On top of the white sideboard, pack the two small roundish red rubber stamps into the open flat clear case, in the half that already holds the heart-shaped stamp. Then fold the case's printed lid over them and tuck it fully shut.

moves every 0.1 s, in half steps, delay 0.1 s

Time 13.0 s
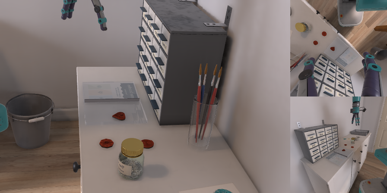C529 R465567465500600500417500556106t500437622i510562623m490562623e403514445

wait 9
R501506498500502500500t500501500i500499500m500499500
R511534485500512500500t500509500i500491500m500491500
R523568472500522500500t500512500i500488500m500488500
R530592462500530500500t500511500i500489500m500489500
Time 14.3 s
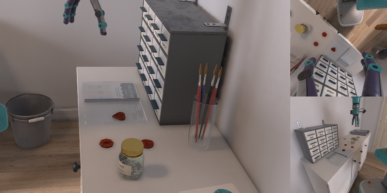C529 R468574462500600500422500563096t500444623i510554624m490554624e404514445

R532602459500532500500t500508499i500490499m500490499
R532604459500534500500t500507500i500489497m500489497
R533606457498534499500t500506500i500489494m500489494
R533606457500534497500t500506498i500487488m500487488
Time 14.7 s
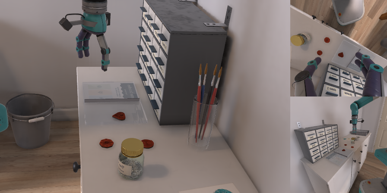C529 R474595454499600500439499579072t500453623i510541621m490541621e413518444

R533606457500534497500t500507495i500490488m500490488
R531608461498536499500t500507492i500496494m500496494
R529610467498536499500t500509490i500498496m500498496
R524612470500534497500t500504494
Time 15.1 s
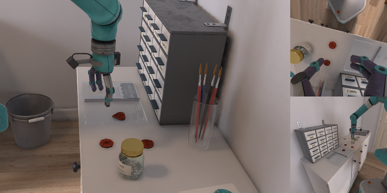C529 R481618446499600500460500592054t500463615i510531611m490531611e426525442

R518610476501532498500t500502496
R513596482501528498500t500501498
R511578488498522499500t500503497
R505544494498514499500t500503499i500499500m500499500
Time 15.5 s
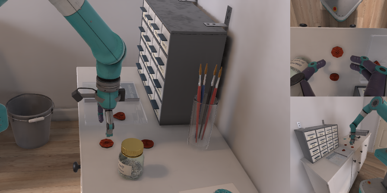C529 R484638442499600500479500598049t500466610i510530609m490530609e437535440

R501516498t500502501i500498499m500498499
Rt500500501i500501500m500501500
R500500500t500501498i500501500m500501500
R500502500
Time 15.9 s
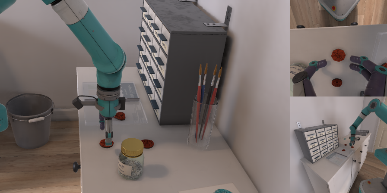C529 R484640442500600500481500598047t500468610i510530609m490530609e438536440

R498514499
R498526499
R498530499
R500526500
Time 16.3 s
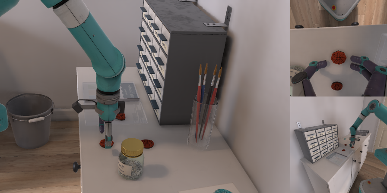C529 R484644442500600500481500598047t500469608i510530609m490530609e440539440

R499520502
R499516502
R500510500
hold
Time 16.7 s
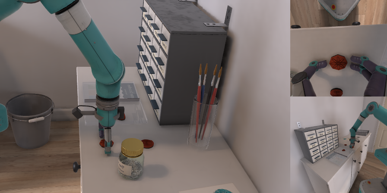C529 R484647442500600500481500598047t500469608i510530608m490530608e441540440

Rm500500501
Ri500500501
Rt500506500i500496501m500496501
Ri500495501m500495501
hold
Rt500501500i500495500m500495500
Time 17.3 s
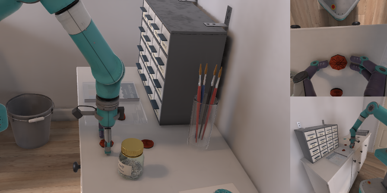C529 R484647442500600500481500598040t500473608i510528609m490528609e441540440

Rt500498500i500495500m500495500
hold
Ri500496501m500496501
Ri500496501m500496501
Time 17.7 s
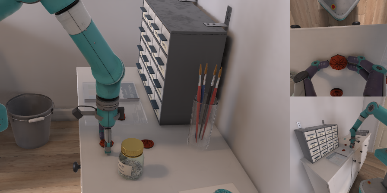C529 R484647442500600500481500598036t500472608i510523608m490523608e441540440

Ri500496501m500496501
Ri500496501m500496501
Ri500495500m500501500
Rt500503500i500499500m500499500
Rt500504500
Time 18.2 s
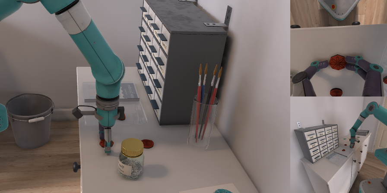C529 R484647442500600500481500598033t500472608i510519609m490521609e441540440

Rt500504500m500498500
Ri500499500
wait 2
R499502504
R499500509
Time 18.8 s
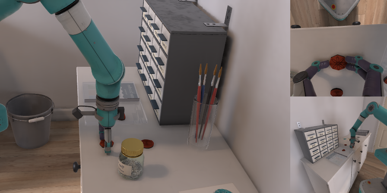C529 R484647442500600500481500598032t500474608i510520609m490521609e441540440

R498498513
R498492513
R497478518500502500500
R497466528500504500500
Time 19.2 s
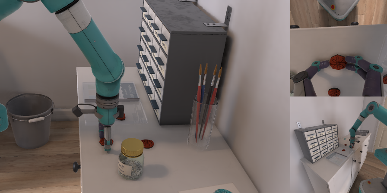C529 R483646444500600500481500598032t500474608i510520609m490521609e440539442

R497468552500510500500
R500476579500516500500
R501488602500520500500
R501498612502520501500
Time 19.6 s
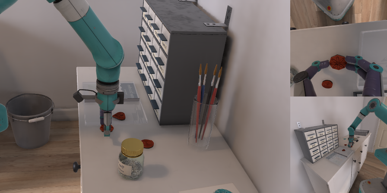C529 R483640457500600499490501599032t500474608i510520609m490521609e437537450

R499506610502520501500
R498508605503520500500
R499506588501516498500
R499502566501512498500
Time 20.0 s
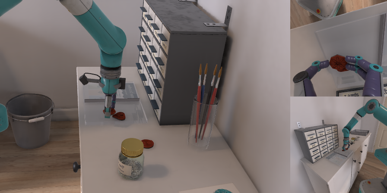C529 R482641479500600500504500600032t500474608i510520609m490521609e437541462

R502502536
hold
R502500501
hold
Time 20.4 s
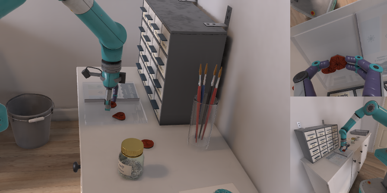C529 R482641486500600500508500600032t500474608i510520609m490521609e436542464

R500502500
R500512500
R500522500
R500522500
R500518500
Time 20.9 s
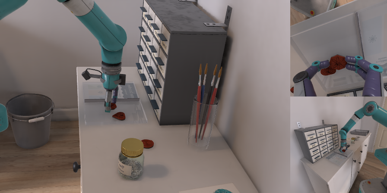C529 R482644486500600500508500600032t500474608i510520609m490521609e438544465

R500510500
R500506500
hold
hold
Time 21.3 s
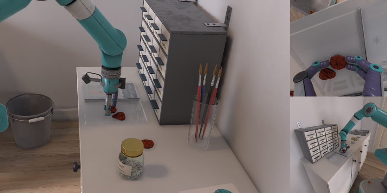C529 R482646486500600500508500600032t500474608i510520609m490521609e438545465

hold
Rt500501500i500499500m500499500
Rt500501500i500499500m500499500
Rt500498500i500502500m500502500
Rt500497500i500503500m500503500
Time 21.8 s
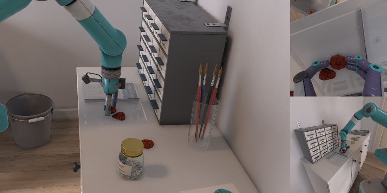C529 R482646486500600500508500600033t500473609i510520609m490521609e438545465

Rt500496500i500505500m500505500
Rt500494500i500509500m500508500
Rt500497501
Rt500499500
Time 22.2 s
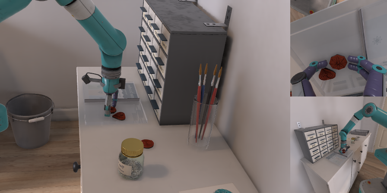C529 R482646486500600500508500600045t500468609i510528609m490528609e438545465

R500496500
R500486500
R506474492
R515462479
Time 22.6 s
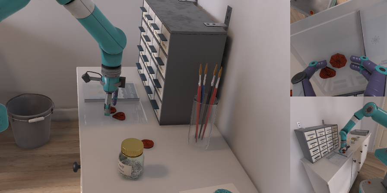C529 R483643485500600500508500600047t500469608i510530609m490530609e437543464

R528466458500498500500
R543480437500494500500
R555492424500490500500
R558500416499490502500
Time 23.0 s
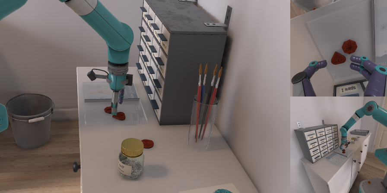C529 R491638474500600500504500600047t500469608i510530609m490530609e440543457

R559502414499490502500
R560500413498488499500
R559500414500488497500
R554502421498490499500
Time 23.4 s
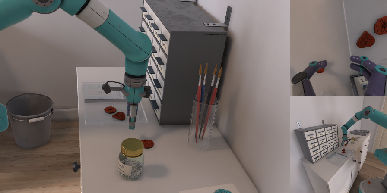C529 R503639456500600500496500600047t500469608i510530609m490530609e446550448

R548502433500492500500
R539500446500494500500
R525500466498496499500
R512500484
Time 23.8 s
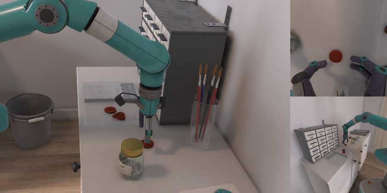C529 R511639445499600500491500600047t500469608i510530609m490530609e450558442

hold
hold
hold
R499518502
R499536502
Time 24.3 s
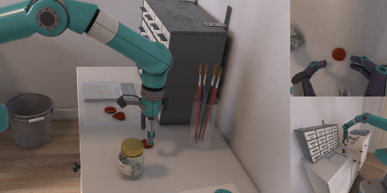C529 R512640444500600500491500600047t500469608i510530609m490530609e451559441

R500538500
R500530500
R500520500
R500514500
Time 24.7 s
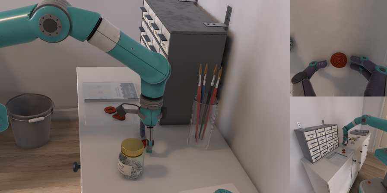C529 R512646444500600500491500600047t500469608i510530609m490530609e452562442

R500508500
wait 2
Rt500504500i500495501m500495501
hold
Rt500506500
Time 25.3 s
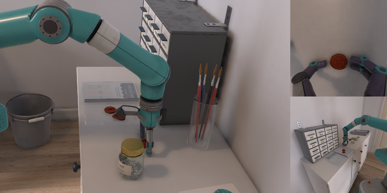C529 R512647445500600500491500600044t500470608i510529609m490529609e452562442

Rt500505500i500495500m500495500
Ri500495500m500495500
R500504500500500500500t500499500i500495500m500495500
R500504500t500497500i500495500m500495500
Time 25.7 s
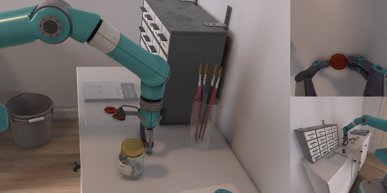C529 R512647444500600500491500600034t500475608i510523609m490524609e452562442

Ri500500501m500495500
Rm500498500
Rt500502500i500499500m500499500
hold
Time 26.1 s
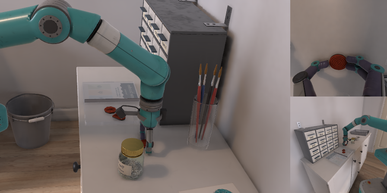C529 R512647445500600500491500600033t500473608i510522609m490521609e452562442

hold
R500502503
R500500507
R499498512t500503500i500498500m500498500
R498492516m500499500
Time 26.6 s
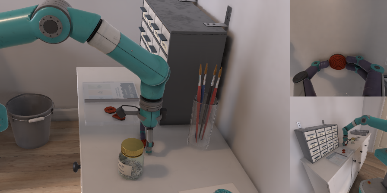C529 R512647446500600500491500600033t500474608i510521609m490521609e452562442

R496480516m500498500
R492470519i500498500
R476466530
R458472544
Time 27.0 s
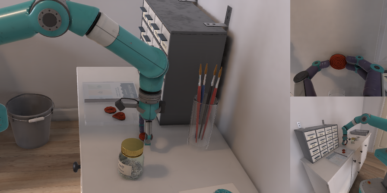C529 R509642450500600500491500600032t500474609i510521609m490521609e450557444

R439482557
R427494563
R422502567
R422504567
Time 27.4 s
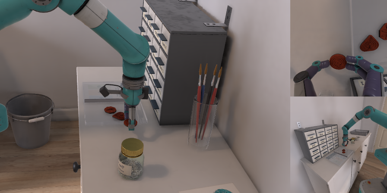C529 R495640463501600500491500600032t500474609i510521609m490520609e443545451

R422504567
R422504567
R427504563
R434502558
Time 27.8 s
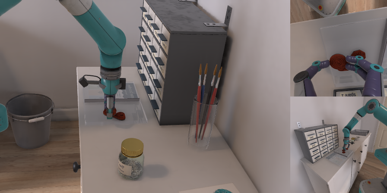C529 R479641476501600500491500600032t500474609i510521609m490520609e435538459

R446502547
R457502536
R476502520
hold
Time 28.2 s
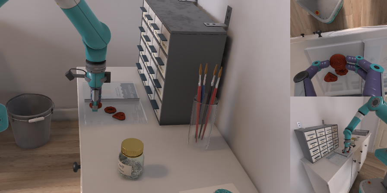C529 R470641483501600500491500600032t500474609i510521609m490520609e431535463

hold
hold
R503512500
R503522500
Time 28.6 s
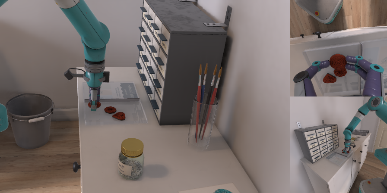C529 R470642483500600500491500600032t500474609i510521609m490520609e431536464

R503524500
R500516500
R500510500
R500506500
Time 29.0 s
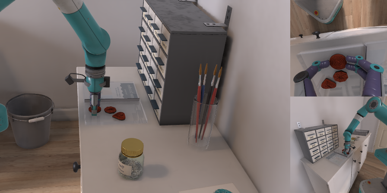C529 R471646483500600500491500600032t500474609i510521609m490520609e433538464

hold
hold
hold
Rt500501500i500499500m500499500
Rt500500499i500499500m500499500
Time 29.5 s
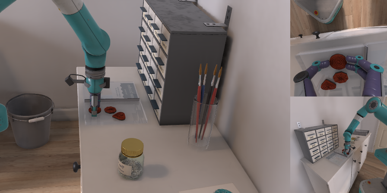C529 R471646483500600500491500600032t500474609i510521609m490520609e433538464

Rt500498500i500502500m500502500
Rt500497500i500503500m500503500
Rt500496500i500505500m500505500
Rt500494501i500508500m500508500
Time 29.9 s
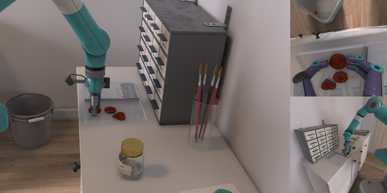C529 R471646483500600500491500600036t500472608i510523609m490522609e433538464

Rt500497500
hold
R496500499
R490498497
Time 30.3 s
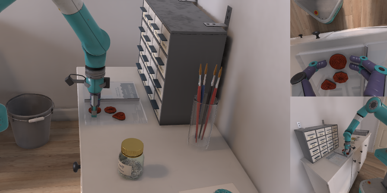C529 R471646483500600500491500600046t500468608i510530609m490529609e433538464

R479498492
R465498487
R452500485
R444500482
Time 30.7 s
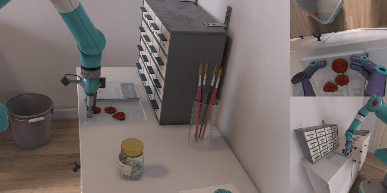C529 R465646481500600500491500600047t500468608i510530609m490530609e430535464

R447500481
R454500484
R468494489
R484484498
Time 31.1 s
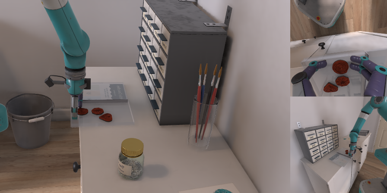C529 R455646478500600500491500600047t500468608i510530609m490530609e426531463

R493472513496498499500
R494466535488498499500
R490472565478496499500
R485488590472494497500
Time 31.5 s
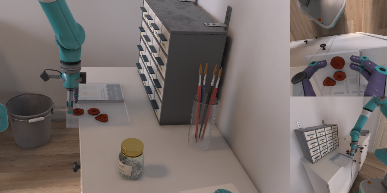C529 R453640482501600495490505599047t500468608i510530609m490530609e421529467

R481500605468494497500
R481504609466494495500
R481504609466494495500
R481504605469494495500
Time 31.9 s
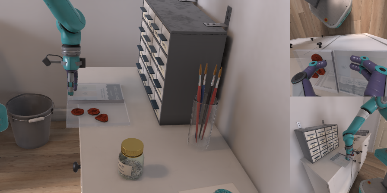C529 R449639503505596472486529595047t500468608i510530609m490530609e417540485

R483504592472494497500
R488504575478494499500
R491502550487496498500
R495500524
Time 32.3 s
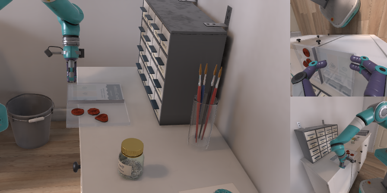C529 R446640520508589455483546587047t500468608i510530609m490530609e414555498

hold
R501500498
hold
R500510500497502500500t500504500i500495500m500495500
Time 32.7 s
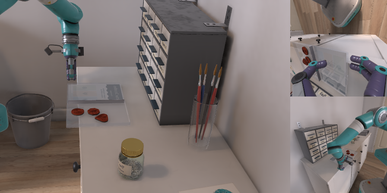C529 R445640522509588454483547587047t500468608i510530609m490530609e414555498

R499528502
R501538498496502499500i500495500m500495500
R501530491496502499500t500505500i500495500m500495500
R503516482496502499500i500495500m500495500
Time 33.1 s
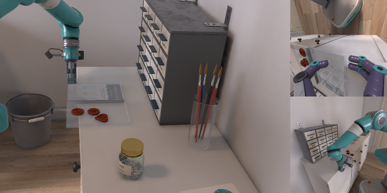C529 R445645522509587451484549586039t500472609i510526610m490525610e414561500

R505506476496500499500i500495500m500495500
R504494481496500499500t500503500i500495500m500495500
R501482491496500499500t500503500i500495500m500495500
R500472500t500503500i500495500m500495500
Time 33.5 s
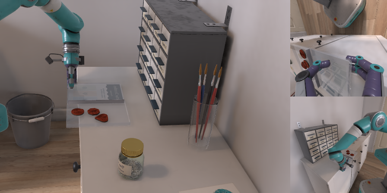C529 R446646518509586449485552584029t500476609i510520610m490520610e415559499

R499464502t500504500i500495500m500494500
R500460500498500499500t500504500i500495500m500494500
R501460496t500504500i500495500m500494500
R501460491t500504499i500494499m500494499
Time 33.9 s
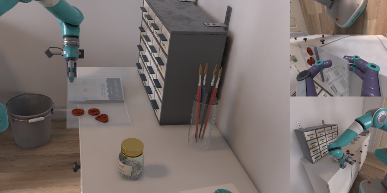C529 R446638518510585448485553584019t500481609i510514610m490514610e414555498

R502460487t500504499i500494499m500494499
R502462487t500505500i500495500m500494500
R502468487t500504500i500495500m500495500
R502474487t500505500i500495500m500495500
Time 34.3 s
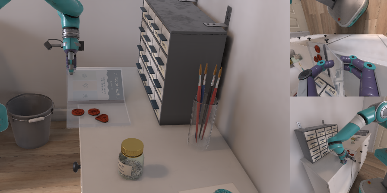C529 R447630515510585448485553584008t500485608i510508609m490507610e413549495

R502480487t500505500i500495500
R503484490t500505500
R500490493t500501499i500499500m500498499
R501492496t500503497i500497498m500496497
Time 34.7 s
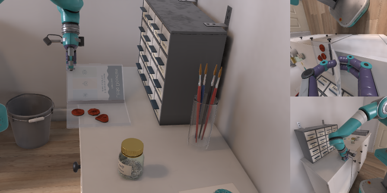C529 R447626513510585448485553583001t500489609i510505610m490505610e413545493

Rt500506495i500495496m500493495
Rt500507495i500494496
Rt500508495i500494496m500493496
Ri500494497
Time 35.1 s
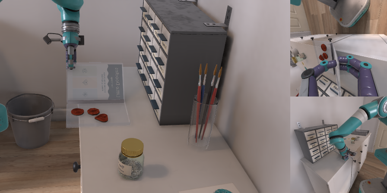C529 R447626512510585448485553583000t500490608i510504609m490504609e413545493

R505494494509500501500
R512482484524500505500
R517472473537500507500
R519470467543500506500
R520474465543500506500
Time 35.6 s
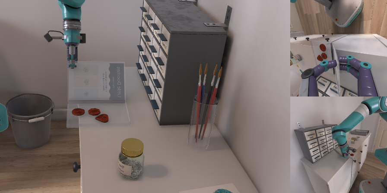C529 R449622509506593464484537591000t500490608i510504609m490503609e413533482

R520478465541500508500
R521480464541500508500
R521482461541500508500
R520486458541500508500
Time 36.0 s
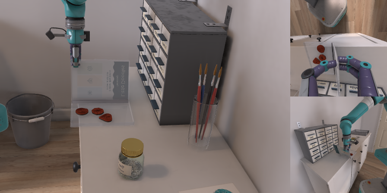C529 R454618502501600493483508598000t500490608i510503609m490503609e413524467

R520490458541500508500
R522494459540500506500
R522496459540500506500
R520500458541500508500
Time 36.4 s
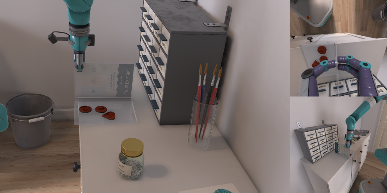C529 R458616494496598521483478596000t500490608i510503609m490503609e415521455

R520502458541500508500
R521506461540500506500
R521510461541500505500
R516510467532500503500
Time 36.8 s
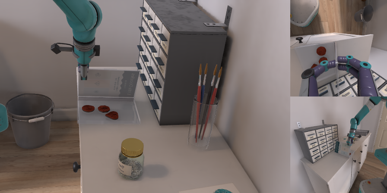C529 R462616487491587548485451586000t500490608i510503609m490503609e422523447

R509504484516498502500
R502500497504498501500
R499500502
hold
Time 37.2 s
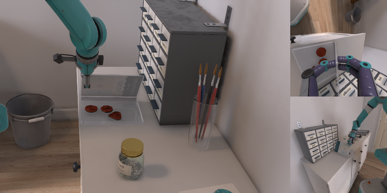C529 R464617484490581558486441580000t500490608i510503609m490503609e424524444

hold
R501506496t500504498i500497499m500497499
R503514490t500501500i500499500m500499500
R505524479t500498500i500501500m500501500
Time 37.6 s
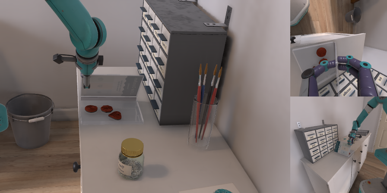C529 R464618483489581558486442580000t500489608i510503609m490503609e425525444

R505532472496500499500t500497499i500503499m500503499
R505538469494500498500t500496499i500504499m500504499
R505542472491500499500t500493499i500511500m500511500
R505544476490500497500t500487500i500516501m500516500
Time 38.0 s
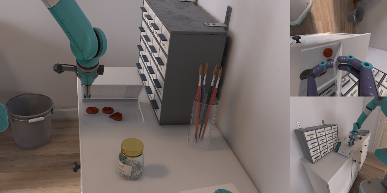C529 R465625477490583556485444581006t500486608i510506608m490506609e429528442

R503546482490500497500i500515501m500515501
R502546487490500497500m500510500
R501542488488500499500
R503538485487500498500t500499501
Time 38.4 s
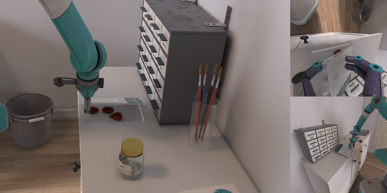C529 R466635474491586549484450585032t500474608i510521609m490521609e434532443

R504532478485500497500
R507526463478500496500t500501500
R511518454469500495500t500500499
R537508462465500494500
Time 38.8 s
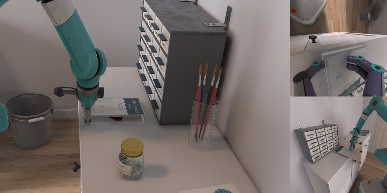C529 R467641468493592538483461591034t500474608i510523609m490522609e435533443

R564502480463500493500t500501500
R584502496466502493500t500503500
R584504506472502495500
R559508508481500496500
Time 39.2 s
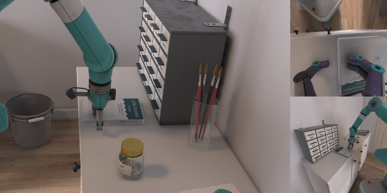C529 R480642464497599515482485597033t500475608i510523609m490522609e439539448

R529512504490500497500
R510508503
hold
Rm500501501
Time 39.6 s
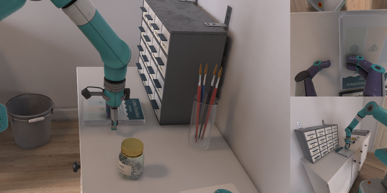C529 R486643465498600509482491598031t500476608i510522608m490522608e441541450

hold
R500502500t500495501i500506502m500506502
R500482500497500500500t500492501i500511502m500511502
R497458500t500493500i500512501m500512501
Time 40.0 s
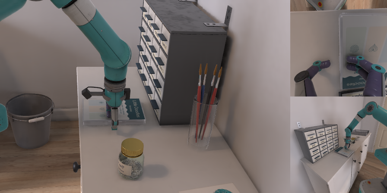C529 R486642464499600508482492598038t500473609i510526609m490526609e440541450

R488432499496500499500i500507500m500507500
R478416496494500498500i500501499m500501499
R462412495491500499500t500499500
R449416493493500500500i500498500m500498500
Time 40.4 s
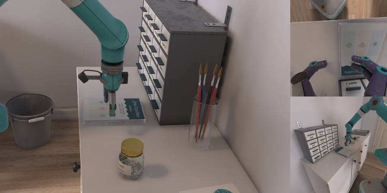C529 R482626464500600504482496598048t500469608i510532609m490532609e431530449

R444426492493500500500
R451438492494500501500
R471464496496500502500
hold
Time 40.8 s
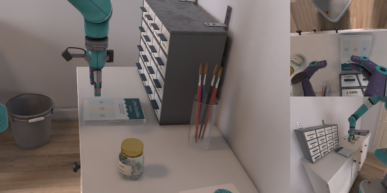C529 R473614462501600500482500598047t500468608i510531609m490531609e419521448

R498500499
hold
hold
hold
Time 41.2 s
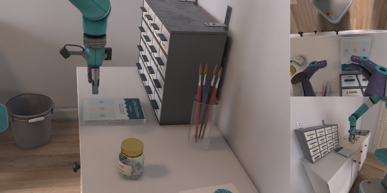C529 R473614462500600500482500598047t500468608i510531609m490530609e419521448

hold
hold
hold
hold
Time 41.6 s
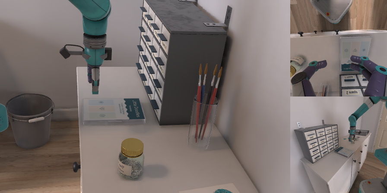C529 R473614462500600500482500598047t500468608i510531609m490530609e419521448

hold
hold
hold
hold
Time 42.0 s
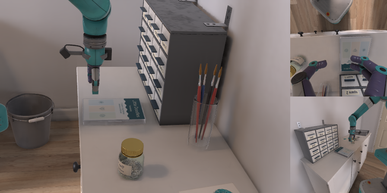C529 R473614462500600500482500598047t500468608i510531609m490530609e419521448

done
